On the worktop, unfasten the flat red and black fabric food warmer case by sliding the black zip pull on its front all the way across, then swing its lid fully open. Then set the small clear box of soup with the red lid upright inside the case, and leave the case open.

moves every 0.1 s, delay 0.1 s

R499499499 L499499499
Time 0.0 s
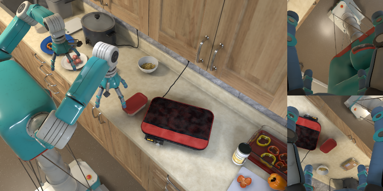C550 R469694414499600500430500572126t500427623i572500623m500572623r428500623e434664355 L406708483500600500570500429126t500573623i573500623m500427623r427500623e358675533

Rt500497499i503500499m500503499r497500499
Rt500488494i513500494m500513494r487500494
Rt500477485i524500485m500524485r476500485
Rt500473479i527500479m500527479r473500479 L500499500
Rt500479482i521500481m500521481r479500481
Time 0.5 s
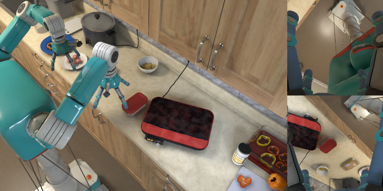C550 R469694414499600500430500572126t500411614i589500615m500589615r411500615e434664355 L406708483500600500570500429126t500573623i573500623m500427623r427500623e358675533

hold
Rt500496495
hold
hold
R500500500 L499500499
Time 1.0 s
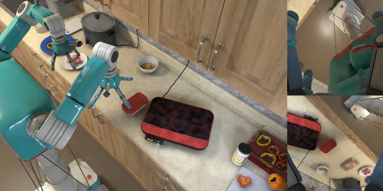C550 R469694414499600500430500572126t500395599i604500600m500604600r396500600e434664355 L406708483500600500570500429126t500573623i573500623m500427623r427500623e358675533

R500503500e498502501 L499503499e501505500
R499507500e495506502 L499507500e501511501
R499511500e495510502 L500511500e502516501
R500514499e496514501 L500514500e502519500
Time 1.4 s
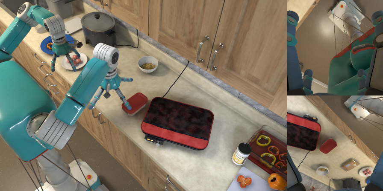C550 R469696414499600500430500572126t500395599i604500600m500604600r396500600e433666356 L406711483500600500570500429126t500573623i573500623m500427623r427500623e359679533

R500518499e496517501 L500518499e502522501
R499522499e497519500 L499522499e502524502
R499524500e497520499 L499524500e502524503
R499523500e498520500 L499523500e501523502
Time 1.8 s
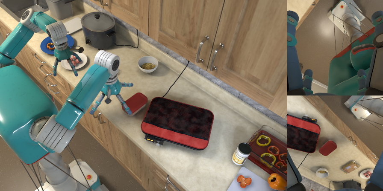C550 R469706414499600500431500572126t500395599i604500600m500604600r396500600e431674356 L406720483500600500570500429126t500573623i573500623m500427623r427500623e359689534

R499520500e498520501 L500520499e501522501
R500519499e498519501 L500519499e501522500
R500519499e498519501 L499519500e501522501
R499520500e499520501 L499520500e501522501
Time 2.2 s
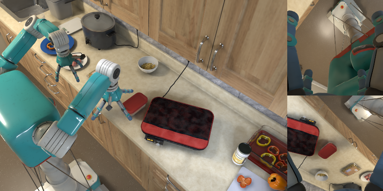C550 R469715414499600500430500572126t500395599i604500600m500604600r396500600e431683356 L406730483500600500570500429126t500573623i573500623m500427623r427500623e360699534

R499520500e499520500 L500520500e501522501
R500519499e499520501 L500519500e501522501
R500519499e499520501 L499519499e501522501
R499519500e499520501 L499519499e501522501
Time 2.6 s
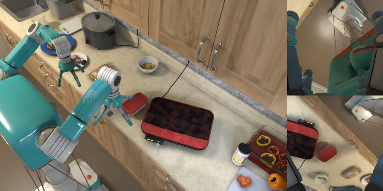C550 R469724414499600500430500572126t500395599i604500600m500604600r396500600e430691356 L406739483500600500570500429126t500573623i573500623m500427623r427500623e360708535

R499519500e499520501 L499518500e501521501
R500520500e499520501 L500520500e502522501
R500520499e500520501 L500520500e502522501
R500518499e500520501 L500519499e502522501
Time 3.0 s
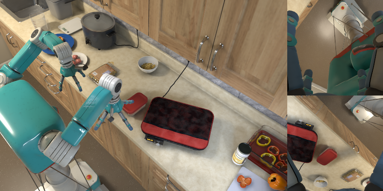C550 R469732414499600500431500572126t500395599i604500600m500604600r396500600e430698357 L406747483500600500570500429126t500573623i573500623m500427623r427500623e361715535

R499519500e500520500 L499519499e502521501
R499519500e500520501 L499519500e501521501
R500520500e500521501 L499520500e501522502
R500520499e500521501 L500520500e502523501
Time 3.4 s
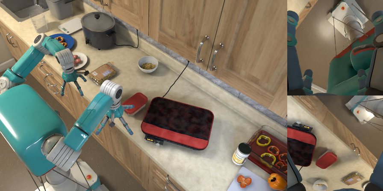C550 R469742414499600500430500572126t500395599i604500600m500604600r396500600e430709357 L406757483500600500570500429126t500573623i573500623m500427623r427500623e362727536

R499520499e500521500 L500520499e502522501
R499519499e500521500 L500519499e502522501
R499518500e501521501 L499518499e502522501
R499519500e501522501 L499519500e502522502
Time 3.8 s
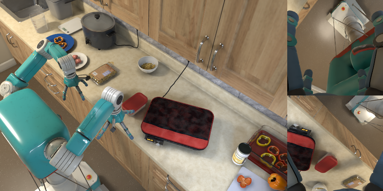C550 R469750414499600500430500572126t500395599i604500600m500604600r396500600e429716357 L406765483500600500570500429126t500573623i573500623m500427623r427500623e362734536

R500521500e501522500 L499521500e503523502
R500520499e501522500 L500519500e503523502
R499518499e501522500 L500519499e503522501
R499518499e501522500 L499519499e503522501
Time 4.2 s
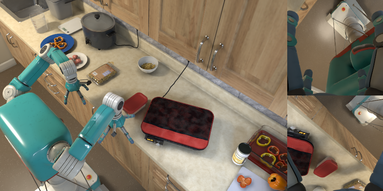C550 R469759414499600500430500572126t500395599i604500600m500604600r396500600e430726357 L406774483500600500570500429126t500573623i573500623m500427623r427500623e364744537

R499517499e501521501 L499517499e503521501
R499514499e500520502 L499513499e502519500
R499510499e500515501 L499509499e502514500
R499505499e500508500 L499505500e501509501
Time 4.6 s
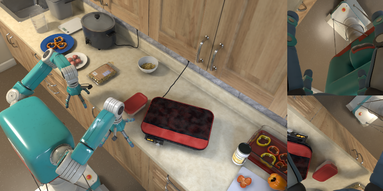C550 R469768414499600500430500572126t500395599i604500600m500604600r396500600e430736357 L406782483500600500570500429126t500573623i573500623m500427623r427500623e365754537

hold
hold
hold
L500500499
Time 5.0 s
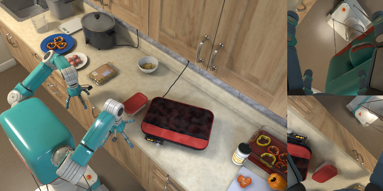C550 R469768414499600500430500572126t500395599i604500600m500604600r396500600e430737357 L406783483500600500570500429126t500573623i573500623m500427623r427500623e365755537

hold
hold
R502499500501500499500e504504497
R505498500503500497500e508507494
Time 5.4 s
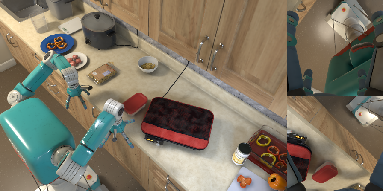C550 R469768414499600500430500572126t500395599i604500600m500604600r396500600e430737357 L406783483500600500570500429126t500573623i573500623m500427623r427500623e365755537

R510497500505500494500e512511490
R514496500507499492500e516515487
R519495501509499490500e518519485
R524494501511500488500e515519485
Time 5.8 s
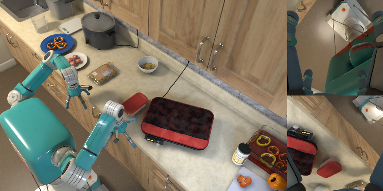C550 R474767415509599508430500571126t500395599i604500600m500604600r396500600e437743352 L406783483500600500570500429126t500573623i573500623m500427623r427500623e365755537

R526494501512500486500e512518485
R526494501512499486500 L499499500
R526494501512499486500
R526494501512500486500
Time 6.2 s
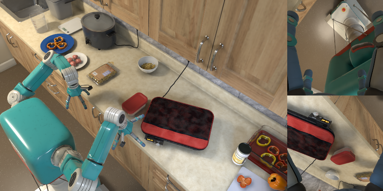C550 R486765416528593526429502571126t500395599i604500600m500604600r396500600e442752345 L406783483500600500570500429126t500573623i573500623m500427623r427500623e365755537

R526495501512500486500
R526494501512499486500
R526494501511499486500
R526494502511500486500
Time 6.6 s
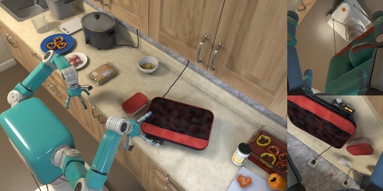C550 R498763417545579542429503570126t500395599i604500600m500604600r396500600e444759340 L406783483500600500570500429126t500573623i573500623m500427623r427500623e365755537

R526494502512500486500
R526495501512499486500
R527495500512499486500
R527494501512500486500
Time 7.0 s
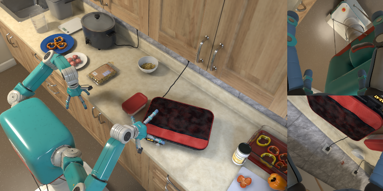C550 R509761418558562553429505571126t500395599i604500600m500604600r396500600e441761337 L406783483500600500570500429126t500573623i573500623m500427623r427500623e365755537

R526494502512500486500
R526495502513499486500
R527495501513499485500
R527494501512500485500
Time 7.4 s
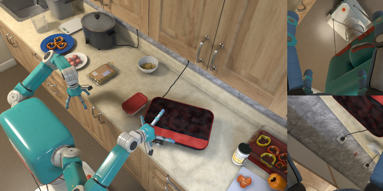C550 R522759420568535564430507571126t500395599i604500600m500604600r396500600e439763335 L406783483500600500570500429126t500573623i573500623m500427623r427500623e365755537

R527494502512500486500
R526495502512499487500
R521495502510499489500
R516496501507500491500
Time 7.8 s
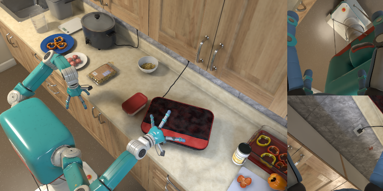C550 R534756421572510569431509572126t500395599i604500600m500604600r396500600e443764336 L406783483500600500570500429126t500573623i573500623m500427623r427500623e365755537

R513496501506500493500e501487510
R515496502507499492500e502480515
R521495503509499489500e511487517
R526495502511500487500e522504513
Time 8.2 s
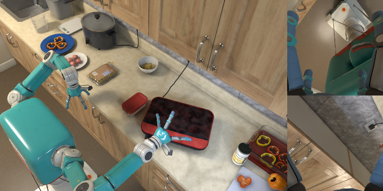C550 R541755422572494569431510572126t500395599i604500600m500604600r396500600e445759342 L406783483500600500570500429126t500573623i573500623m500427623r427500623e365755537

R528498501511502490500e528518508
R528501501509504494500
R527504501506507499500
R525507501504509503500
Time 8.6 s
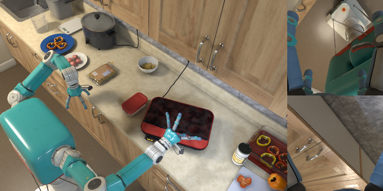C550 R551754423572476565434508575126t500395599i604500600m500604600r396500600e454765345 L406783483500600500570500429126t500573623i573500623m500427623r427500623e365755537

R520508501503508506500
R516508500501508507500
R515508500501508507500
R516508500501508508500
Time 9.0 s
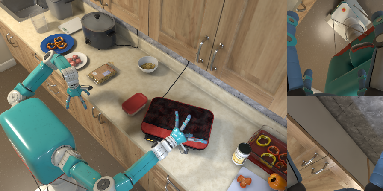C550 R561758423581479555444500583126t500395599i604500600m500604600r396500600e462771348 L406783483500600500570500429126t500573623i573500623m500427623r427500623e365755537

R517509500501508508500
R517509501500508508500
R520511500500510510500
R525513501501512512500
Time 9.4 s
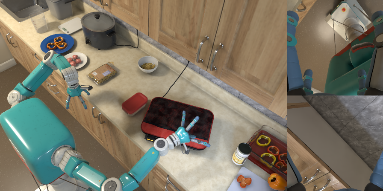C550 R570763423590490543456492590126t500395599i604500600m500604600r396500600e470782353 L406783483500600500570500429126t500573623i573500623m500427623r427500623e365755537

R527516502501512513500
R528516502501512513500
R529515501501512512500
R531514501500511510500
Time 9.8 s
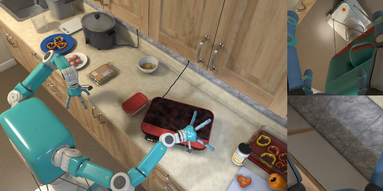C550 R582771424596507526475484596126t500395599i604500600m500604600r396500600e479788366 L406783483500600500570500429126t500573623i573500623m500427623r427500623e365755537

R535515501500508508500
R537514501501505505500
R535512502501503503500
R531510501
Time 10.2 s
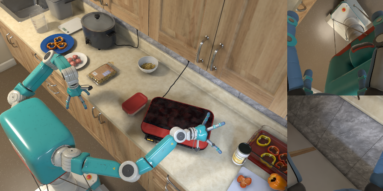C550 R596777424597517517486482597126t500395599i604500600m500604600r396500600e484790380 L406783483500600500570500429126t500573623i573500623m500427623r427500623e365755537

R522507500
R513504499
R506501498
R502500498
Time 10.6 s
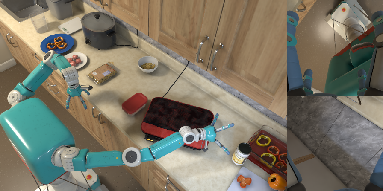C550 R606781425597518516487482598126t500395599i604500600m500604600r396500600e486788397 L406783483500600500570500429126t500573623i573500623m500427623r427500623e365755537

hold
hold
hold
hold
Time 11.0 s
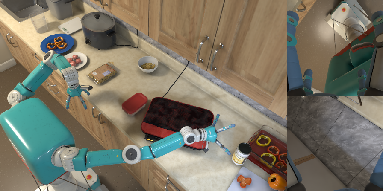C550 R606781425597518516488482598126t500395599i604500600m500604600r396500600e486788399 L406783483500600500570500429126t500573623i573500623m500427623r427500623e365755537

R499498499
R499497498
hold
R499497499
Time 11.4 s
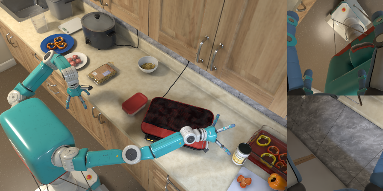C550 R606781425597518516488482598126t500395599i604500600m500604600r396500600e486788399 L406783483500600500570500429126t500573623i573500623m500427623r427500623e365755537

hold
hold
R500502499
R500507499
R501515499
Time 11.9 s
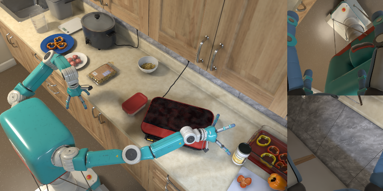C550 R606782425597518516488482598126t500395599i604500600m500604600r396500600e486789398 L406783483500600500570500429126t500573623i573500623m500427623r427500623e365755537

R501520498
R500522499
R498519500
R492512500
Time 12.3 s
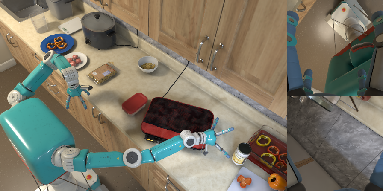C550 R607791425597518516488482598126t500395599i604500600m500604600r396500600e487795395 L406783483500600500570500429126t500573623i573500623m500427623r427500623e365755537

R487505499
R483501496
R482499493e496501469
R480499493500500500500i504500495e493497468
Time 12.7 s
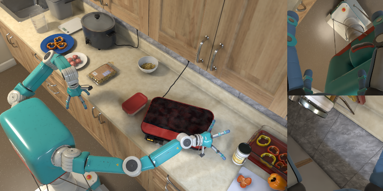C550 R603794424597517515488482598126t500395599i602500603m500604600r396500600e486797386 L406783483500600500570500429126t500573623i573500623m500427623r427500623e365755537

R478499492i507500492e492497469
R477499492i509500489e490498470
R478500492i511500487
R478500493i512500485
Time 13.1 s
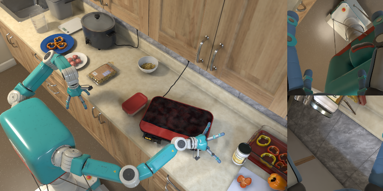C550 R594793419598516515488482598126t500395599i598500607m500604600r396500600e482796370 L406783483500600500570500429126t500573623i573500623m500427623r427500623e365755537

R479500494i513500483
R483501496i514500482
R489499499i512500483
R494499502
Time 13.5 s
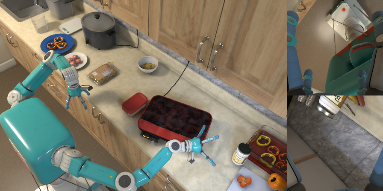C550 R588794416598516515488483598126t500395599i604500600m500604600r396500600e479794364 L406783483500600500570500429126t500573623i573500623m500427623r427500623e365755537

hold
Ri509500486
Ri509500486
Ri509500486
R502498501
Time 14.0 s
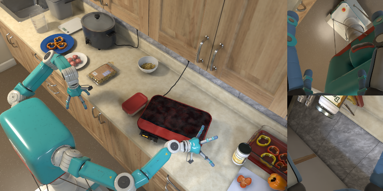C550 R587794416597517515488483598126t500395599i605500599m500604600r396500600e479794363 L406783483500600500570500429126t500573623i573500623m500427623r427500623e365755537

R508498501
R516498504i509500486
R521500507i505500493
R519499514i502500498
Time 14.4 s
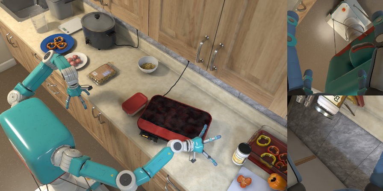C550 R592794417597517515488482598126t500395599i605500599m500604600r396500600e480795367 L406783483500600500570500429126t500573623i573500623m500427623r427500623e365755537

R513498519i501500499
R503498517
R495498511
R487498503i502500498
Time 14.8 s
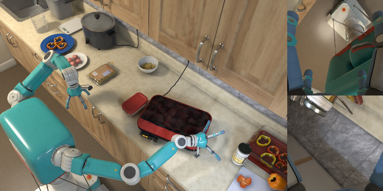C550 R596794425597518515488482598126t500395599i604500601m500604600r396500600e484797377 L406783483500600500570500429126t500573623i573500623m500427623r427500623e365755537

R483498497
R479499495
R477499494i506500492
R477499494i508500490
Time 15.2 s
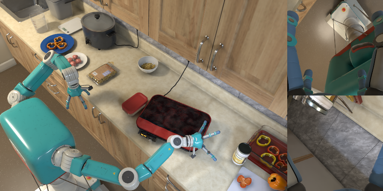C550 R590794422598516515488483598126t500395599i599500605m500604600r396500600e482797372 L406783483500600500570500429126t500573623i573500623m500427623r427500623e365755537

R479499494i509500488
R483500496i511500486
R487500498i512500485
R491500500i513500483
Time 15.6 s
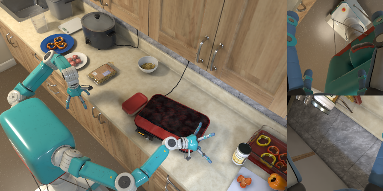C550 R584793420598516515488483598126t500395599i599500606m500604600r396500600e479795364 L406783483500600500570500429126t500573623i573500623m500427623r427500623e365755537

Ri513500482
R495501502i512500482
Ri511500483
hold
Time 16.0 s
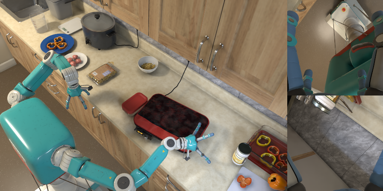C550 R583793419598516515488482598126t500395599i605500599m500604600r396500600e478794362 L406783483500600500570500429126t500573623i573500623m500427623r427500623e365755537

Ri509500485
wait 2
Re501507500
hold
R498501501e501508501 L500498499500500499500e500500500
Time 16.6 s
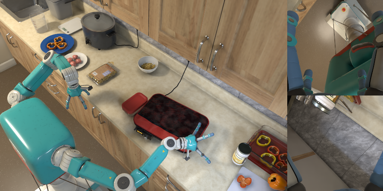C550 R583793419597517515488482598126t500395599i605500599m500604600r396500600e478795363 L406783483500600500570500429126t500573623i573500623m500427623r427500623e365755537

R498498501e501505501 L502498499499500498500e497497501
R498492499 L506498499497500496500e494495502
R496483496 L511497500495499494500e493496504
R490473492i507500490 L516496499493499491500e495501507
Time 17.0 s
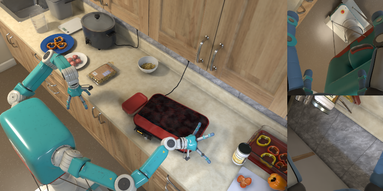C550 R583791419597517515488482598126t500395599i605500599m500604600r396500600e478795362 L408783483504600497570495429126t500573623i573500623m500427623r427500623e363753538

R483468490500500501500i502500497 L521496498491499487500
R474470489500500502500i501500499 L525496498489498485500
R465478492499501504500i501500499 L526496498489498485500
R459490494499502507500 L527495497489499485500
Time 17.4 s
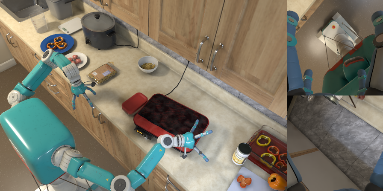C550 R574779415597519515489482598126t500395599i604500600m500604600r396500600e473785355 L418782482523596484569472433126t500573623i573500623m500427623r427500623e362757542

R454502497499502510500 L527495497489499485500
R451509500499503511500 L526496498489499485500
R450513502499503512500 L526496497489498484500
R450515502499503513500 L527496497488498484500
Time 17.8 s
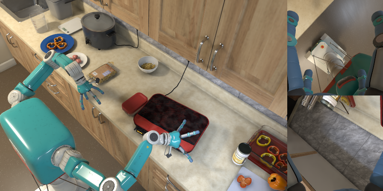C550 R557781414594531511494482598126t500395599i604500600m500604600r396500600e465775349 L429780481541586471562450439126t500573623i573500623m500427623r427500623e362762546

R450516501499503514500 L527496497488499485500
R450515501499503514500 L527496498489499485500
R450515502499503513500 L527496497489498485500
R450515502498503513500 L527496497489498485500
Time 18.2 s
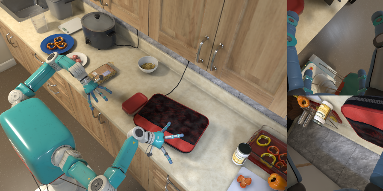C550 R535788415587549506502484599126t500395599i604500600m500604600r396500600e456765346 L442779480560569459549428451126t500573623i573500623m500427623r427500623e363769549

R451515501498503513500 L527497497489499484500
R451515501499503513500 L528497497488499484500
R450515501499504513500 L527496497488498485500
R450515501499504513500e502503500 L528496497489498485500
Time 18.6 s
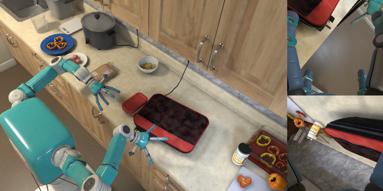C550 R513796415576565501510487599126t500395599i604500600m500604600r396500600e451760345 L454777479574545451531412465126t500573623i573500623m500427623r427500623e366779551

R451516502499503513500 L528497497489498485500
R451516502499503513500 L528497497489498485500
R451516502499503514500e510504505 L527496497489499484500
R453515501499503513500e504497506 L528498496489499485500
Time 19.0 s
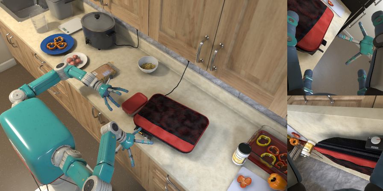C550 R489804416561579495518492598126t500395599i604500600m500604600r396500600e454762346 L469775478583516447508402483126t500573623i573500623m500427623r427500623e372793547

R458513502499503511500e498490507 L529501495490498487500
R466511503499502509500e502493509 L530506492491498489500
R476507502499500507500e514508508 L530511488494499491500
R487503500500500504500e518517504 L529516486496499494500
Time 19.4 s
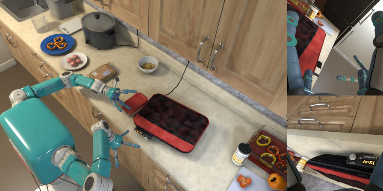C550 R472810417548587492522497597126t500395599i604500600m500604600r396500600e456760349 L482777475585493448490401497126t500573623i573500623m500427623r427500623e379804537

Re511513501 L526517486
R499499499 L519514488499500499500
L512509492
L507506495
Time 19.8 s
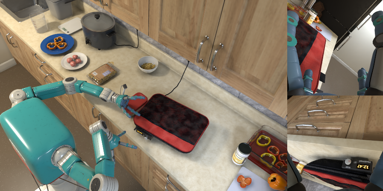C550 R470810416546588492523497597126t500395599i604500600m500604600r396500600e458764350 L491783470585488449486401500126t500573623i573500623m500427623r427500623e383803530

hold
hold
hold
hold
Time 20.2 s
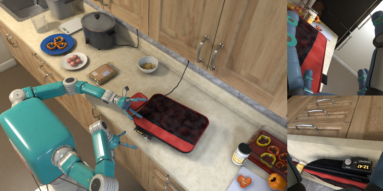C550 R470810416546588492523497597126t500395599i604500600m500604600r396500600e459764349 L493785469585488449486401500126t500573623i573500623m500427623r427500623e384802528

hold
hold
L499497499
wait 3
R502502503 L500501499
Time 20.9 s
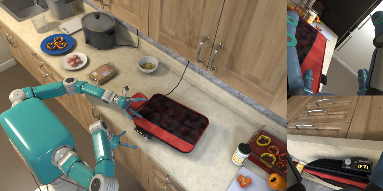C550 R470810416546588492523497597126t500395599i604500600m500604600r396500600e459764349 L493784469585488449486401500126t500573623i573500623m500427623r427500623e384802528

R504506508 L501503498
R508513514500501500500 L503507498
R512517520 L504509497
R514518522 L504511497
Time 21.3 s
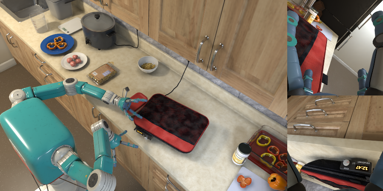C550 R472814420546588491523497597126t500395599i604500600m500604600r396500600e455757353 L494786468585488449486401500126t500573623i573500623m500427623r427500623e384802527

R514514521 L503512498
R512509517e503490524 L502511498
R511505514e508499516 L501511498
R512502507e507503508 L501512498m500493497
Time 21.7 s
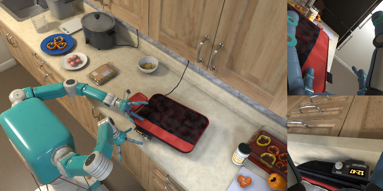C550 R478821429546588491524498597126t500395599i604500600m500604600r396500600e455747367 L495791468585487449485401500125t500573623i573500623m500435626r427500623e385804525

R513500501e505505500 L501514498m500488496
R515499495 L501514498m500483494
R516500490 L502516498m500479492
R517500487500501500500 L503516498m500475489
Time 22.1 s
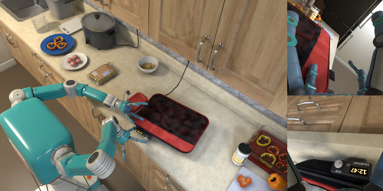C550 R483821430546588492522497597126t500395599i604500600m500604600r396500600e457750365 L494793468585487448485401499116t500573623i573500623m500443629r427500623e385805525

R519501486m500501498 L503516499m500471487
R516501490 Lm500468485
R511501492m500501498 Lm500465483
Lm500463481
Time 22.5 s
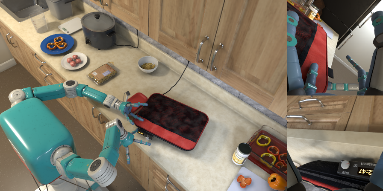C550 R488821426547588493521497598126t500395599i604500600m500605599r396500600e458754360 L494793466584487448485401500116t500573623i573500623m500443629r427500623e385805524

R506501497 Lm500461479
Lm500460477
Lm500458475
Lm500459475
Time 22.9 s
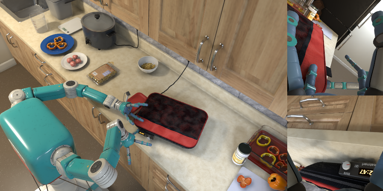C550 R489821425547588493521497598126t500395599i604500600m500605599r396500600e458754360 L494792466584486448484401501120t500573623i573500623m500440628r427500623e385805524

hold
R505501497
R507501497500502501500 Lm500460475
R509502495500501501500
R512502494500500501500 L503520506m500460475
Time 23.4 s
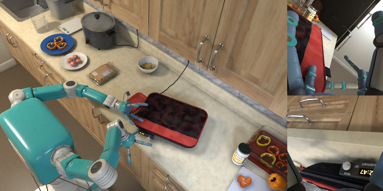C550 R490821425547588493520497598126t500395599i604500600m500605599r396500600e459756359 L494792466584485448483401501121t500573623i573500623m500438627r427500623e385805524

R514502492
R516502491499502501500 Lm500459474
R517502490499503502500
R517502490
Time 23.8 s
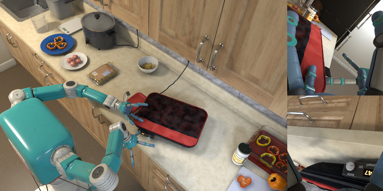C550 R494821423547588495517497598126t500395599i604500600m500605599r396500600e460760355 L494792466584485448483401501121t500573623i573500623m500438627r427500623e385805523

R518502490500505502500
R517502490499505502500 Lm500459473
R514502492499504502500
R511502494
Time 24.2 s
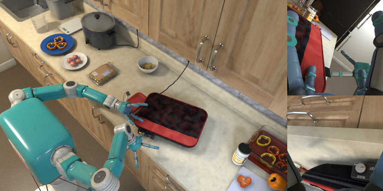C550 R499821420545589494518497598126t500395599i604500600m500605599r396500600e461764353 L494792466584485448483401501121t500573623i573500623m500438628r427500623e385806524

R508502495
Lm500457472
Lm500458473
Lm500459474
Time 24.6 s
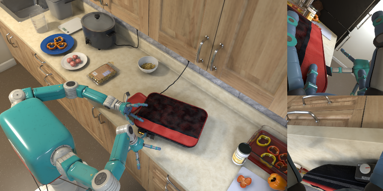C550 R500821419545589494518497598126t500395599i604500600m500605599r396500600e461765352 L494793466584484448483402502119t500573623i573500623m500441629r427500623e385806524

R505502497 Lm500459474
R508502495499505502500 Lm500460475
R512501493499505503500 Lm500461476
R518501491500505505500 Lm500462477
R524501488500506506500 Lm500463477
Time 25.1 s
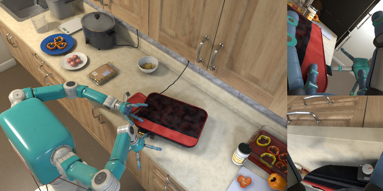C550 R503821418543590493519498598126t500395599i604500600m500605599r396500600e461765352 L494793466584485448483401502117t500573623i573500623m500442629r427500623e385806524

R527500486499507506500 Lm500464478
R529500486499506507500 Lm500465479
R530500486499506507500 Lm500466479
R530500486499507506500 Lm500467480
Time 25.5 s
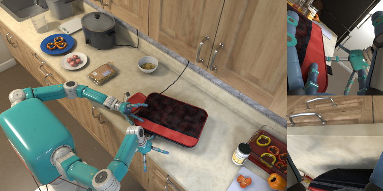C550 R511821414536593492523500597126t500395599i604500600m500605599r396500600e461764353 L494794466584485448483401502116t500573623i573500623m500443630r427500623e385806524

R530500486499508506500 Lm500469481
R529500487499507505500
R523500490499506503500 Lm500469483
R517501492500506503500 Lm500467483
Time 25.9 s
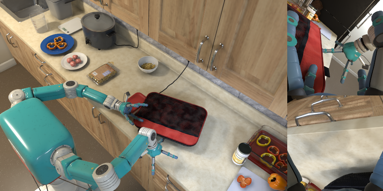C550 R522820408528595489527503596126t500395599i604500600m500605599r396500600e462760360 L494792465584485448483401501117t500573623i573500623m500442626r427500623e385805523

R511501495 Lm500465482
Lm500463481
Lm500463480
Lm500462479
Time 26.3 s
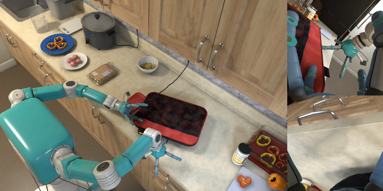C550 R525820407526596489529503596126t500395599i604500600m500605599r396500600e462759361 L494792465584485448484401501120t500573623i573500623m500439626r427500623e385805523

Lm500461478
R507501498 Lm500461477
R512501497499504501500m500500499 Lm500461476
R519500496499504502500 Lm500460475
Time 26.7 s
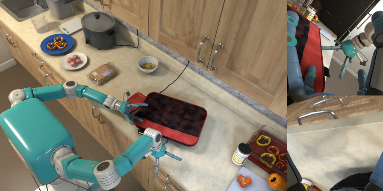C550 R525820407526596489529503596126t500395599i604500600m500605599r396500600e463759362 L495792465584485448483401502122t500573623i573500623m500437627r427500623e385805523

R525500494500504503500
R529500493500505503500 Lm500460474
R531499491500505503500
R532499489500505503500 Lm500460473
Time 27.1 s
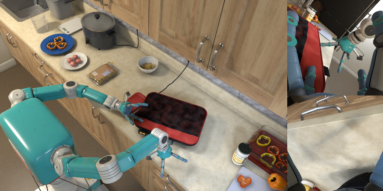C550 R534820404523597488530505595126t500395599i604500600m500604600r396500600e465758370 L494792465584484448483402501121t500573623i573500623m500438628r427500623e385806523

R531500489500505502500
R527500490500505501500 Lm500457472
R523500491500505501500 Lm500458473
R520500493m500503497 Lm500459474
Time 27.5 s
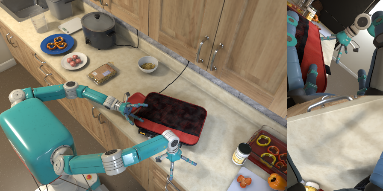C550 R545819400520597487531506595126t500395599i604500600m500604601r396500600e469761378 L494793466584484448482402502119t500573623i573500623m500440629r427500623e385806524

R516501494 Lm500459475
R512501496m500503496 Lm500460475
R509501497 Lm500461476
Rm500503496 Lm500462477
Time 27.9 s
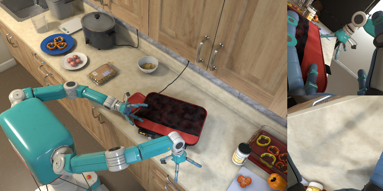C550 R549819398520597487531506595126t500395599i604500600m500604600r396500600e471763381 L494793466584484448483402502118t500573623i573500623m500441629r427500623e385806524

Rm500503496 Lm500463477
Lm500464478
Lm500465479
Rm500503495 Lm500466479
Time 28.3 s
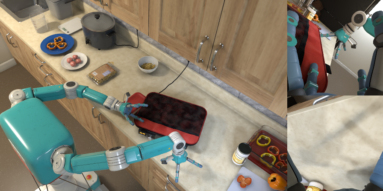C550 R550819398520597487531506595126t500395599i604500600m500604600r396500600e471763382 L494794466584484448483401502116t500573623i573500623m500443630r427500623e385806524

R505500498 Lm500467480
L503513506m500469481
R506501497 L502515507
R507501496 L502511509m500469483
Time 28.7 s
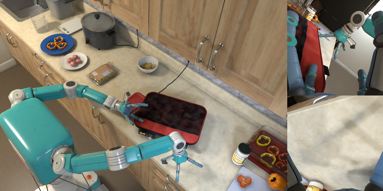C550 R550819398520597487531506595126t500395599i604500600m500605599r396500600e471763382 L495792465584485448483402502117t500573623i573500623m500442627r427500623e385805523

R509501496500506500500 L501502509m500468483
R511500495500508500500 L499492509502499503500m500468483
R514500493500511500500 L493481510503500504500m500470484
R514501492501512500500 L485473511504500505500m500475486
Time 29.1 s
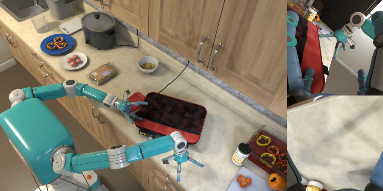C550 R553819398520597486532507595126t500395599i604500600m500605599r396500600e473767387 L494788468585488448486401500126t500573623i573500623m500424619r427500623e384801527

R508500496501510501500 L474469515505500506500m500486492e485484531
R503498499501507500500 L464470518506501508500m500506506
R499498500 L457477517507501509500m500515510
R495497499501501500500 L453486514508501510500m500518511
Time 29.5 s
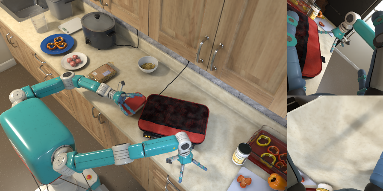C550 R556820397518597484541507591126t500395599i604500600m500604600r396500600e475771391 L482776475585501448497400492126t500573623i573500623m500411613r427500623e376793541

R488494499501499500500e492480487 L450491513508502511500m500513507e470474533
R483490500500498500500m500502497e488475481 L449494512508502511500e468472530
R480482498500497500500m500501499e486476477 L448496511509501511500
R481476496500497500500 L448496511509501511500
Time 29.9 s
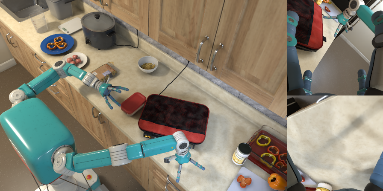C550 R551817397519597485539507592126t500395599i604500600m500604600r396500600e471762383 L461774481583521448512403480126t500573623i573500623m500427622r427500623e363782555

R482472495500497500500 L448496511508502511500
R484472495500497500500 L448496512508502511500
R487478496 L448496512508501511500
R492486497 L449496511508501511500
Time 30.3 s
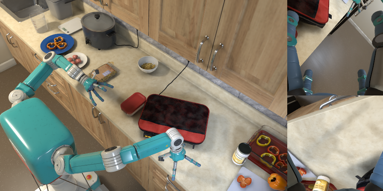C550 R544806395519597486535506593126t500395599i604500600m500604600r396500600e466756376 L438773486577540450527409469126t500573623i573500623m500427623r427500623e348773562

R496493499 L453496510508502511500
L459497509507502510500
L470498507505501507500
L481498504503500504500
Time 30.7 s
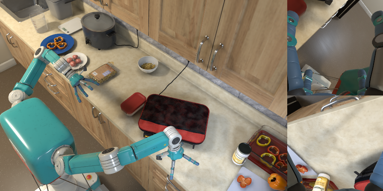C550 R543803395519597486535506593126t500395599i604500600m500604600r396500600e465755375 L419772490569556454539418459126t500573623i573500623m500427623r427500623e337768565

L491498501502500502500
hold
L500499500
hold
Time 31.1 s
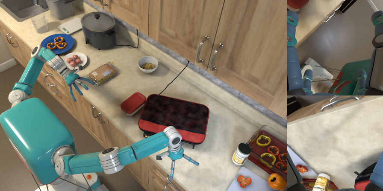C550 R543803395519597486535506593126t500395599i604500600m500604600r396500600e465755375 L415772491567559455542420457126t500573623i573500623m500427623r427500623e336767565

hold
hold
Rt500505506i498500502m500498502r502500502
Rt500529524i482500516m500482516r518500516
Rt500560532i449500530m500449530r551500530
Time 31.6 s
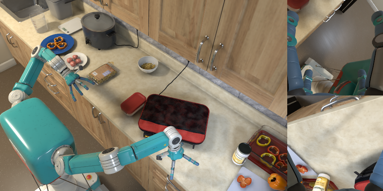C550 R543803395519597486535506593126t500403607i599500606m500599606r401500606e465755375 L415772491567559455542420457126t500573623i573500623m500427623r427500623e336768566

Rt500585522i432500527m500432527r568500527
Rt500596494i440500515m500440515r560500515
Rt500572480
Ri484500500m500484500r515500500
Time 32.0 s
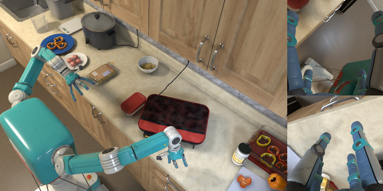C550 R543803395519597486535506593012t500507622i532500633m500533633r469500633e465755375 L415772491567559455542420457126t500573623i573500623m500427623r427500623e336768566

Rt500510493i493500499m500493499r505500499
Rt500499501i492500494m500492494r510500494
Rt500490506i490500481m500488481r509500481
Rt500484508i492500465m500490465r508500465
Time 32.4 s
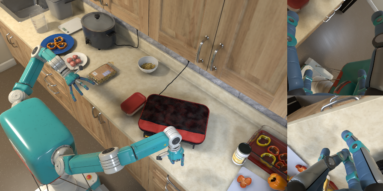C550 R543803395519597486535506593000t500517616i521500629m500522630r481500630e465755375 L415772491567559455542420457126t500573623i573500623m500427623r427500623e336768566

Ri501500465m500499464r499500466
Rt500486506i506500479m500498474r493500477
Rt500496501i506500491m500501487
Rt500498501i504500497m500502496r496500496
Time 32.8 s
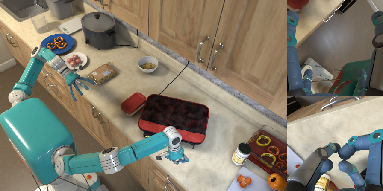C550 R543803395519597486535506593003t500502622i517500594m500518594r484500593e465755375 L415772491567559455542420457126t500573623i573500623m500427623r427500623e336768566

Ri502500498r497500498
R497498501501499500500
R494497503503499500500t500499500r499500500
R489496507506500501500
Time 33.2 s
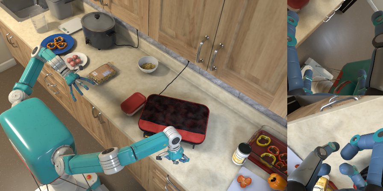C550 R542803396519597488534505594005t500500623i520500591m500519591r481500591e465755374 L415772491567559455542420457126t500573623i573500623m500427623r427500623e336768566

R482496513509501502500
R475495518512501503500
R470494521515500504500
R467493522516500504500
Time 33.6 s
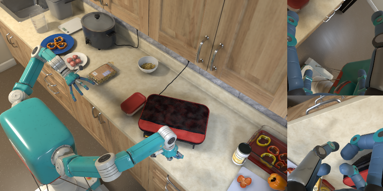C550 R532802403515599505535490593006t500500623i520500591m500519591r481500591e462756364 L415772491567559455542420457126t500573623i573500623m500427623r427500623e336768566

R467494523516500504500
R468494523517500505500
R468494523517501505500
R468495523516501504500
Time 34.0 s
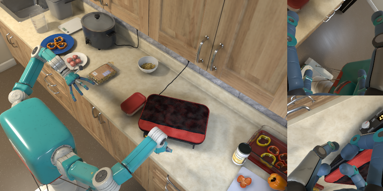C550 R518799415509595529537470588006t500500623i520500591m500519591r481500591e462767351 L415772491567559455542420457126t500573623i573500623m500427623r427500623e336768566

R468495523516500504500
R469495522516500504500
R472495519514500504500
R479496515511500503500
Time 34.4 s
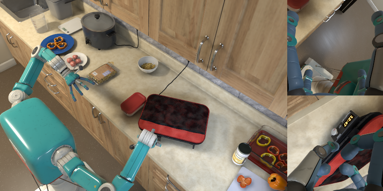C550 R505798425505587550540453579006t500500623i520500591m500519591r481500591e465783346 L415772491567559455542420457126t500573623i573500623m500427623r427500623e336768566

R486497510507500502500
R492498505504500501500
hold
R499499500
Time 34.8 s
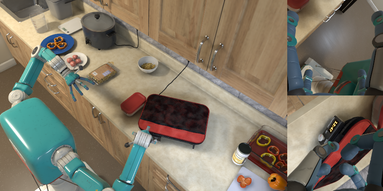C550 R501797428503583556541448575006t500500623i520500591m500519591r481500591e465788345 L415772491567559455542420457126t500573623i573500623m500427623r427500623e336768566

hold
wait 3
R500499500
hold
hold
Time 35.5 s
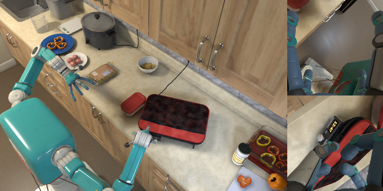C550 R501797428503583556541448575006t500500623i520500591m500519591r481500591e465787345 L415772491567559455542420457126t500573623i573500623m500427623r427500623e336768566

hold
R501503501
R503510504
R506519508
R508526511
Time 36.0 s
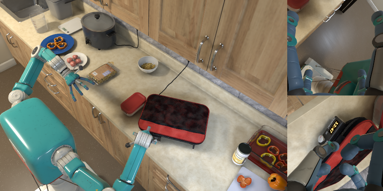C550 R502800429503583556541448575006t500500623i520500591m500519591r481500591e466788345 L415772491567559455542420457126t500573623i573500623m500427623r427500623e336768566

R509529513
R509528515
R509521515e502486507
R508512514e507495510
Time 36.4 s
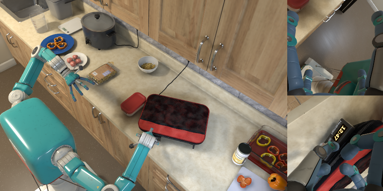C550 R506814436503583555541448575006t500500623i520500591m500519591r481500591e466784347 L415772491567559455542420457126t500573623i573500623m500427623r427500623e336768566

R506502513
R504495512
R502486508501500499500
R501478505502500498500
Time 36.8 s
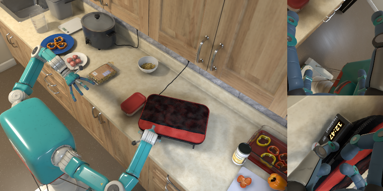C550 R508813441503583556540448575006t500500623i520500591m500519591r481500591e470786351 L415772491567559455542420457126t500573623i573500623m500427623r427500623e336767566

R500468504505500496500
R500460505507500495500
R501455508507499494500t500502499
R502454511507499494500
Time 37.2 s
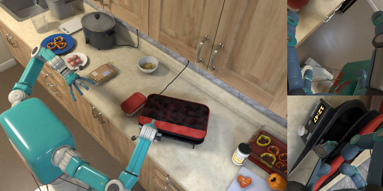C550 R509797444509577563536439571007t500499624i520500591m500519591r481500591e472786354 L415772491567559455542420457126t500573623i573500623m500427623r427500623e336767566

R503456513507500494500
R504457515507500494500t500502499
R505458518507500493500
R506459521507500493500t500503499
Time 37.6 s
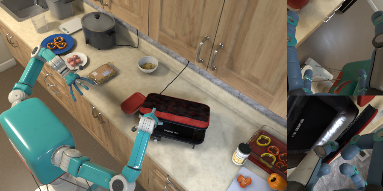C550 R511778452515569570529429564006t500499623i520500591m500519591r481500591e478786363 L415772491567559455542420457126t500573623i573500623m500427623r427500623e336767566

R507461524507500494500
R507462527507500494500
R508465529508501494500
R509467531508501493500
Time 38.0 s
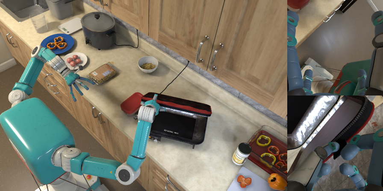C550 R515763464521560577523420556005t500500623i520500591m500519591r481500591e483783378 L415772491567559455542420457126t500573623i573500623m500427623r427500623e336767566

R510470533507501493500
R510472535507501493500
R511476537507501494500t500501499
R511479538507501494500
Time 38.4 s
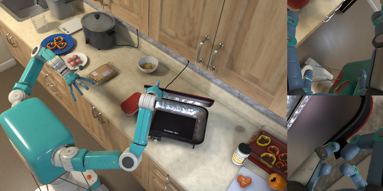C550 R520751479527550582515413547005t500501623i520500591m500519591r481500591e484779393 L415772491567559455542420457126t500573623i573500623m500427623r427500623e336767566

R511481539508501493500
R512484540508501493500
R512487541507501494500
R512490542507502494500e494495530
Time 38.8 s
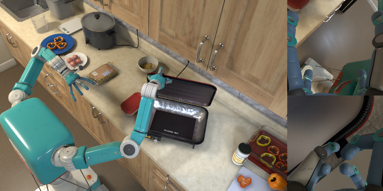C550 R525744497532538587507408538004t500501623i520500591m500519591r481500591e483777408 L415772491567559455542420457126t500573623i573500623m500427623r427500623e336767566

R512493542507502494500t500499500
R512496541507502494500
R511499537506502495500t500499501
R509502531505502496500
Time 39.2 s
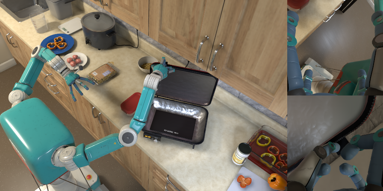C550 R530743513537528589501404530004t500501622i520500591m500519591r481500591e481775419 L415772491567559455542420457126t500573623i573500623m500427623r427500623e336768566

R507502524504501497500t500498501
R506501519503501497500
R504500513502501498500t500498501
R502500507
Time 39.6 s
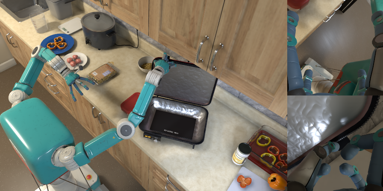C550 R534744524539521589497403524005t500500623i520500591m500519591r481500591e476774430 L415772491567559455542420457126t500573623i573500623m500427623r427500623e336768566

R500499502501500500500
R499499500
R498500494
R495501486
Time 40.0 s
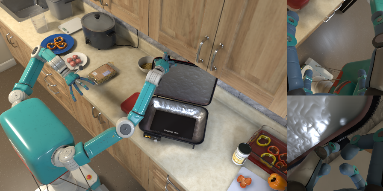C550 R533744524539521590497403524005t500501623i520500591m500519591r481500591e477775429 L415772491567559455542420457126t500573623i573500623m500427623r427500623e336768566

R492502472
R488502460
R485504454t500501500
R483504452e512513448
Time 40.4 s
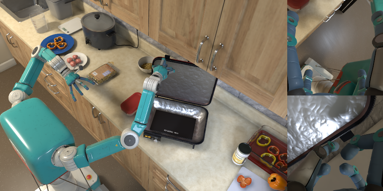C550 R529746509540520589497403523006t500499624i520500591m500519591r481500591e484783413 L415772491567559455542420457126t500573623i573500623m500427623r427500623e336768566

R483505451
R483506451500499499500
R484510453
R485511454
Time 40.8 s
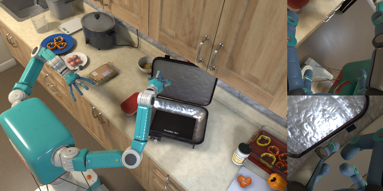C550 R523749491540520590497403523005t500500624i520500591m500519591r481500591e486787395 L415772491567559455542420457126t500573623i573500623m500427623r427500623e336768566

R485511455
R486510459
R489508470
R493504482
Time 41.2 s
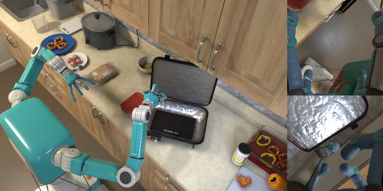C550 R517755471539520590497403523005t500500624i520500591m500519591r481500591e481790370 L415772491567559455542420457126t500573623i573500623m500427623r427500623e336768566

R497501492
hold
R499499499
hold
hold
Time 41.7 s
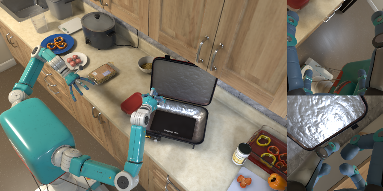C550 R516756469539520590497403523005t500500624i520500591m500519591r481500591e480790367 L415772491567559455542420457126t500573623i573500623m500427623r427500623e336768566

Rt500499500
Rt500489504i505500511m500503509r495500511
Rt500468507i528500528m500517526r472500528
Rt500445504i555500527m500540532r443500526
Rt500442497i564500510m500548522r435500509
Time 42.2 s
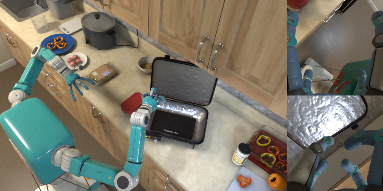C550 R516756469539520590497403524050t500470631i543500618m500534616r457500618e480790367 L415772491567559455542420457126t500573623i573500623m500427623r427500623e336768566

Ri550500493m500535508r448500492
Ri528500487r472500488
Rt500491496i513500491m500508498
Rr496500497
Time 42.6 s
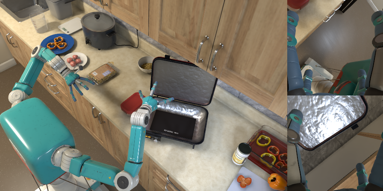C550 R516756469539520590497403524125t500430625i593500611m500569624r406500610e480790367 L415772491567559455542420457126t500573623i573500623m500427623r427500623e336768566

Rt500501499m500498499
R498500500498499499500t500505500
R496502502496498499500t500505500m500496500
R492506505493496498500t500510502i499500501m500486503r500500499
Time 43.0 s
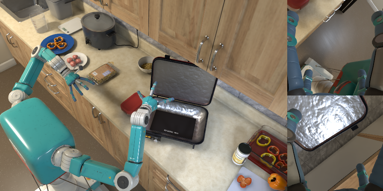C550 R516756470538523590495404526121t500433624i596500609m500567623r405500610e480790368 L415772491567559455542420457126t500573623i573500623m500427623r427500623e336768566

R488510507490495496500t500501500i501500500m500499500r499500499
R485512509487493495500t500507501i499500501m500486502r500500499
R483514510485492495500t500496498i500500499m500505498r498500498
R483515511484492495500t500497499r497500497
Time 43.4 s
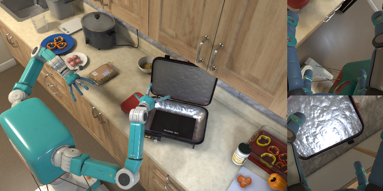C550 R511761473532534588487409540106t500439625i595500609m500558625r407500611e481789371 L415772491567559455542420457126t500573623i573500623m500427623r427500623e336768566

R483515511484492495500i502500498r497500497
R483515511484491495500i502500498
R483515511484491495500i502500498
R482515511484492495500
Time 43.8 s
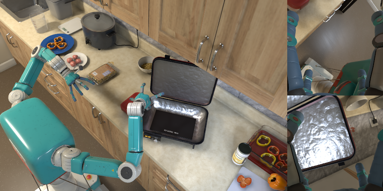C550 R503770478524555580473425560118t500434623i593500611m500565623r408500612e484786380 L415772491567559455542420457126t500573623i573500623m500427623r427500623e336768566

R482515511485492495500i502500498
R483515511485491495500i502500498
R483515511484491495500i502500498r495500495
R483515512484492495500i502500498
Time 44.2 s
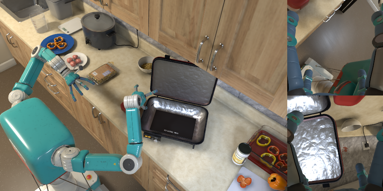C550 R495778483519571568459443571118t500434623i591500613m500566623r408500612e485784390 L415772491567559455542420457126t500573623i573500623m500427623r427500623e336767566

R482515512484492495500i502500498r497500497
R482515511484492495500r497500497
R482515511485492495500
R483515512485492495500i504500497
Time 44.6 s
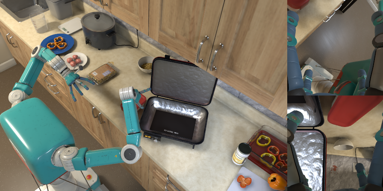C550 R488785488518583552446464576118t500434623i590500614m500566623r408500612e485782401 L415772491567559455542420457126t500573623i573500623m500427623r427500623e336767566

R483516512484491495500
R482516512484491495500
R482515511485492495500i503500497e494490523
R484513510487493495500i503500497e493485517
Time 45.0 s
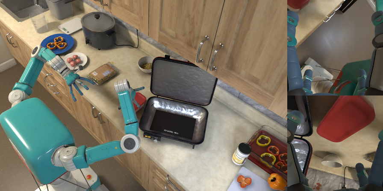C550 R480793493519592534434486574118t500434623i593500611m500566623r408500612e483779413 L415773491567559455542420457126t500573623i573500623m500427623r427500623e336768566

R486511508488494496500i503500497e492483516
R490508506491495497500e494489512
R494505504495497498500e496493507
R497501501
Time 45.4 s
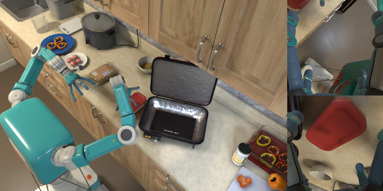C550 R476797495522595522429500570118t500434623i593500611m500566623r408500612e480773418 L415773491567559455542420457126t500573623i573500623m500427623r427500623e336768566

hold
R499498499500500500500
hold
R499499500
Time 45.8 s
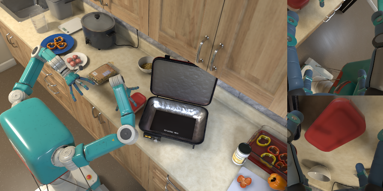C550 R476797495522595522429500570118t500434623i593500611m500566623r408500612e480773418 L415772491567559455542420457126t500573623i573500623m500427623r427500623e336768566

R500503501
R501508502
R503517503500499500500
R504525505
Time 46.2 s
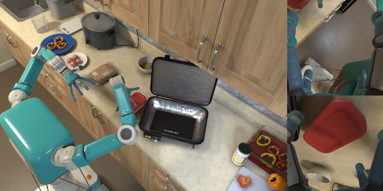C550 R477801497521595522428500570118t500434623i593500611m500566623r408500612e481775418 L415772491567559455542420457126t500573623i573500623m500427623r427500623e336768566

R504529507500499500500
R505529507
R504526506
R504523505
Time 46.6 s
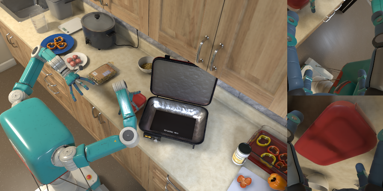C550 R479813499521595522428500569118t500434623i593500611m500566623r408500612e482781419 L415772491567559455542420457126t500573623i573500623m500427623r427500623e336768566

R504519504
R503516503
R502511502
R501506501i502500498
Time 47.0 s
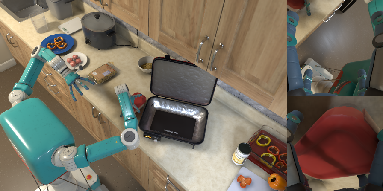C550 R480821501521595522428500569118t500434623i594500610m500566623r408500612e483786420 L415772491567559455542420457126t500573623i573500623m500427623r427500623e336768566

R501503501i502500498
Ri502500498
hold
Rt500504500m500495500
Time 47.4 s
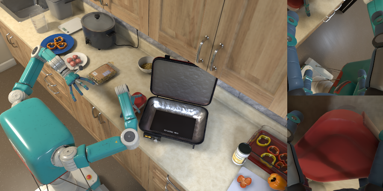C550 R480822501521595522428500569118t500434623i595500610m500566623r408500612e483786420 L415772491567559455542420457126t500573623i573500623m500427623r427500623e336768566

Rt500512500m500488500
Rm500488500
Rt500509500i501500499m500488500
Rt500505500m500488500
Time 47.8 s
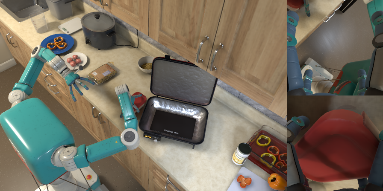C550 R480822501521595522428500569094t500446623i595500610m500553623r408500612e483786420 L415772491567559455542420457126t500573623i573500623m500427623r427500623e336768566

Rt500504500m500488500
Rt500505500m500490500
Rt500507500m500501500
Rt500503500m500490499
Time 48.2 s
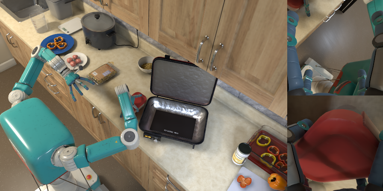C550 R480822501521595522428500569083t500449623i595500610m500546623r408500612e483786420 L415772491567559455542420457126t500573623i573500623m500427623r427500623e336768566

Rt500519498i499500501m500467492r499500499
Rt500533492i496500503m500450478r501500501
Rt500538489i494500505m500448474r503500503
Rr504500503
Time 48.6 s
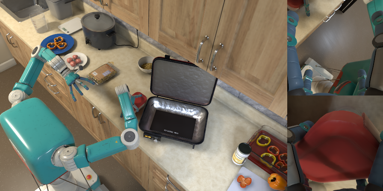C550 R481822502521595522428500569077t500453622i593500611m500544622r409500613e483786420 L415772491567559455542420457126t500573623i573500623m500427623r427500623e336768566

Rt500532491i495500504r504500503
Ri494500504r504500503
hold
hold
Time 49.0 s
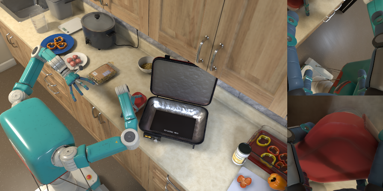C550 R481822501521595522428499569076t500454622i589500614m500544622r412500615e483787420 L415772491567559455542420457126t500573623i573500623m500427623r427500623e336768566

R499496500i494500504
R499492500
R499485500
R499480499i494500503r503500502
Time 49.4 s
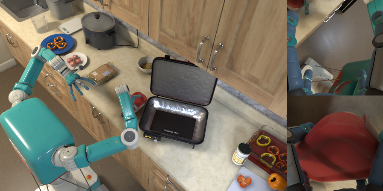C550 R481821502521595522428500569076t500455622i587500616m500544622r412500616e483786420 L415773491567559455542420457126t500573623i573500623m500427623r427500623e336768566

R499481499
R500486499
R499492499i495500503
hold
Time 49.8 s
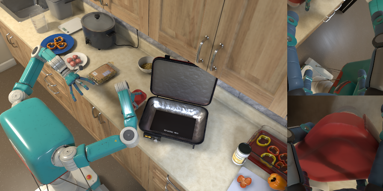C550 R481815502521595522428500569076t500455622i582500618m500544622r413500616e482783421 L415772491567559455542420457126t500573623i573500623m500427623r427500623e336768566

hold
hold
Rt500532492i495500503r503500502
R499496499
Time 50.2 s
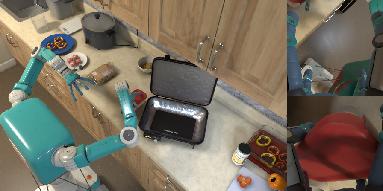C550 R481815502521595522428500569076t500455622i582500618m500544622r413500616e482783421 L415772491567559455542420457126t500573623i573500623m500427623r427500623e336768566

R499492498
R500486496501502499500e499491497
R500475493501505499500e498486496
R502466489500507500500e497483496
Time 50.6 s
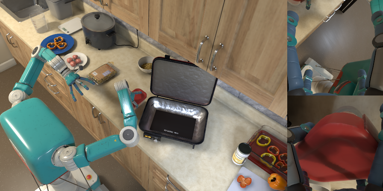C550 R481810500522595522430500571076t500454622i582500618m500544622r413500616e482780420 L415773491567559455542420457126t500573623i573500623m500427623r427500623e336768566

R507463487500510500500e496481497
R515468485500513500500
R525478483500515500500
R533487482500517500500
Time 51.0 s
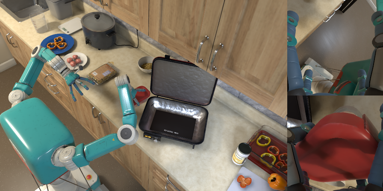C550 R488798494525595517444500583076t500454622i582500618m500544622r413500616e481773418 L415772491567559455542420457126t500573623i573500623m500427623r427500623e336768566

R538493482501518500500
R540496482500519499500
R540498482500519499500
R540498482500519500500
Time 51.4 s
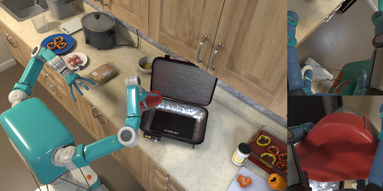C550 R505797487529595509469500595076t500454622i582500618m500544622r413500616e481773415 L415772491567559455542420457126t500573623i573500623m500427623r427500623e336768566

R541497481500519500500
R541497481500519499500
R540497482500519499500
R540498483501518499500
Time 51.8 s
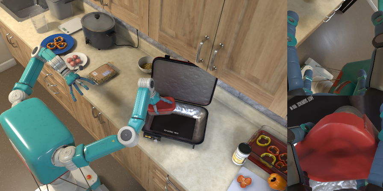C550 R521797480530595502494500600076t500454622i582500618m500544622r413500616e481773415 L415772491567559455542420457126t500573623i573500623m500427623r427500623e336768566

R538500484501517499500
R533503485500516500500
R524511489500512500500
R516519493500507499500
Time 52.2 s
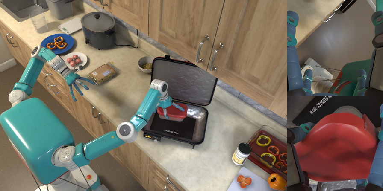C550 R538800473529595494520500598076t500455622i582500618m500544622r413500616e479774423 L415772491567559455542420457126t500573623i573500623m500427623r427500623e336768566

R508526495500504499500e506513492
R502529498e508514488
R499529499500500499500e508515487
R499525500e506514491
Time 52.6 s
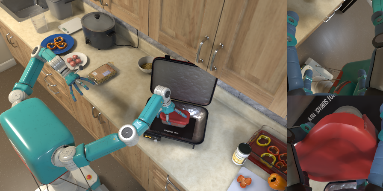C550 R540811472530595493524500597076t500455622i582500618m500544622r413500616e481778420 L415772491567559455542420457126t500573623i573500623m500427623r427500623e336767566

R499518500e504509495
R499510499
R498505499
R499502499
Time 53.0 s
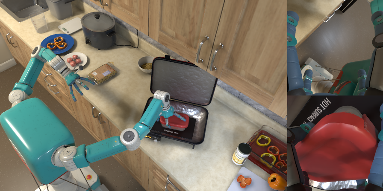C550 R540819472530595493524499597076t500455622i582500618m500544622r412500616e483783417 L415772491567559455542420457126t500573623i573500623m500427623r427500623e336768566

hold
hold
R499502499499500501500t500525495i496500502m500458484r503500502
Rt500508499i499500501m500484498r501500501
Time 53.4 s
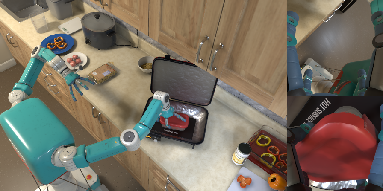C550 R540820472531595494524499597076t500454622i582500619m500544622r412500616e483783416 L415772491567559455542420457126t500573623i573500623m500427623r427500623e336768566

Rt500499500i501500500m500500501r501500500
Rt500498500i501500500m500501500r501500500
R499501500t500498500i498500501m500502500r501500500
Rt500498500i498500501m500502500r499500500
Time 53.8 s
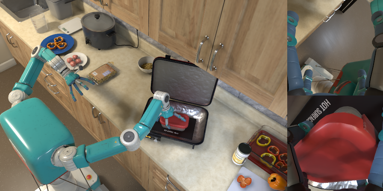C550 R540820471530595493524499597083t500451622i585500617m500547623r411500615e483783417 L415772491567559455542420457126t500573623i573500623m500427623r427500623e336768566

Rt500489500i504500497m500512500r497500498
Rt500480500i507500495m500521499r495500496
Rt500485501i510500493m500516500r495500495
Rt500494501i511500492m500508500r496500496
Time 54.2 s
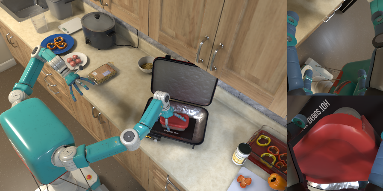C550 R540820472530595493524500597112t500436622i588500614m500562623r408500612e483783417 L415773491567559455542420457126t500573623i573500623m500427623r427500623e336768566

Rt500502501r497500497
Ri503500497m500499500r498500499
hold
Rm500499500
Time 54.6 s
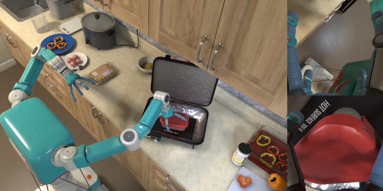C550 R540820472530595493524500597117t500435623i596500608m500565623r404500608e483783417 L415772491567559455542420457126t500573623i573500623m500427623r427500623e336768566

Rt500496500m500504500
R499496499t500492500m500508500
R498492500
R495485500
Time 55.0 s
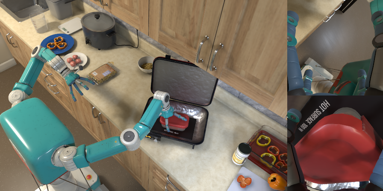C550 R540819472530595493524500597126t500428623i596500608m500572623r404500609e483783417 L415772491567559455542420457126t500573623i573500623m500427623r427500623e336768566

R493478501
R493469501
R493462501
R492457500
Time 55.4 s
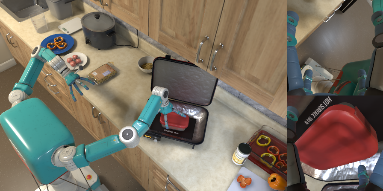C550 R537807472530595493524500597126t500427623i596500608m500573623r404500609e481777419 L415772491567559455542420457126t500573623i573500623m500427623r427500623e336768566

R492454497
R492456491
R491460484
R491466478
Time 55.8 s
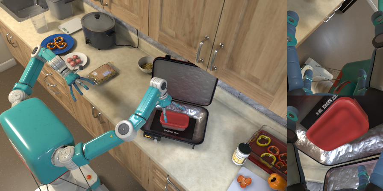C550 R534789469530595493524500597126t500427623i596500608m500573623r404500609e478768420 L415772491567559455542420457126t500573623i573500623m500427623r427500623e336768566

R491473476
R493482481e501491482
R496489488e499491488
R498494494
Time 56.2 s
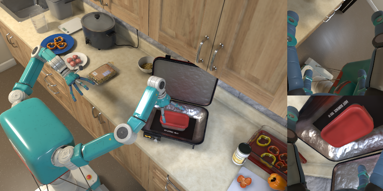C550 R532781462530595493524500597126t500427623i596500608m500573623r404500609e478765414 L415772491567559455542420457126t500573623i573500623m500427623r427500623e336768566

hold
hold
hold
hold
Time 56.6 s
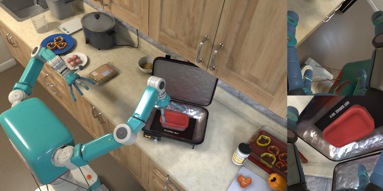C550 R531781461530595493524500597126t500427623i596500608m500573623r404500609e478763412 L415773491567559455542420457126t500573623i573500623m500427623r427500623e336768566

hold
hold
hold
hold
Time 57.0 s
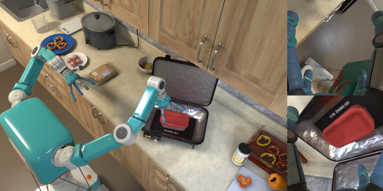C550 R531781461530595493524500597126t500427623i596500608m500573623r404500609e478763413 L415772491567559455542420457126t500573623i573500623m500427623r427500623e336768566

hold
hold
hold
hold
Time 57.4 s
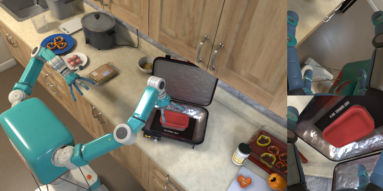C550 R531781461530595493524500597126t500427623i596500608m500573623r404500609e478763413 L415772491567559455542420457126t500573623i573500623m500427623r427500623e336768566

done
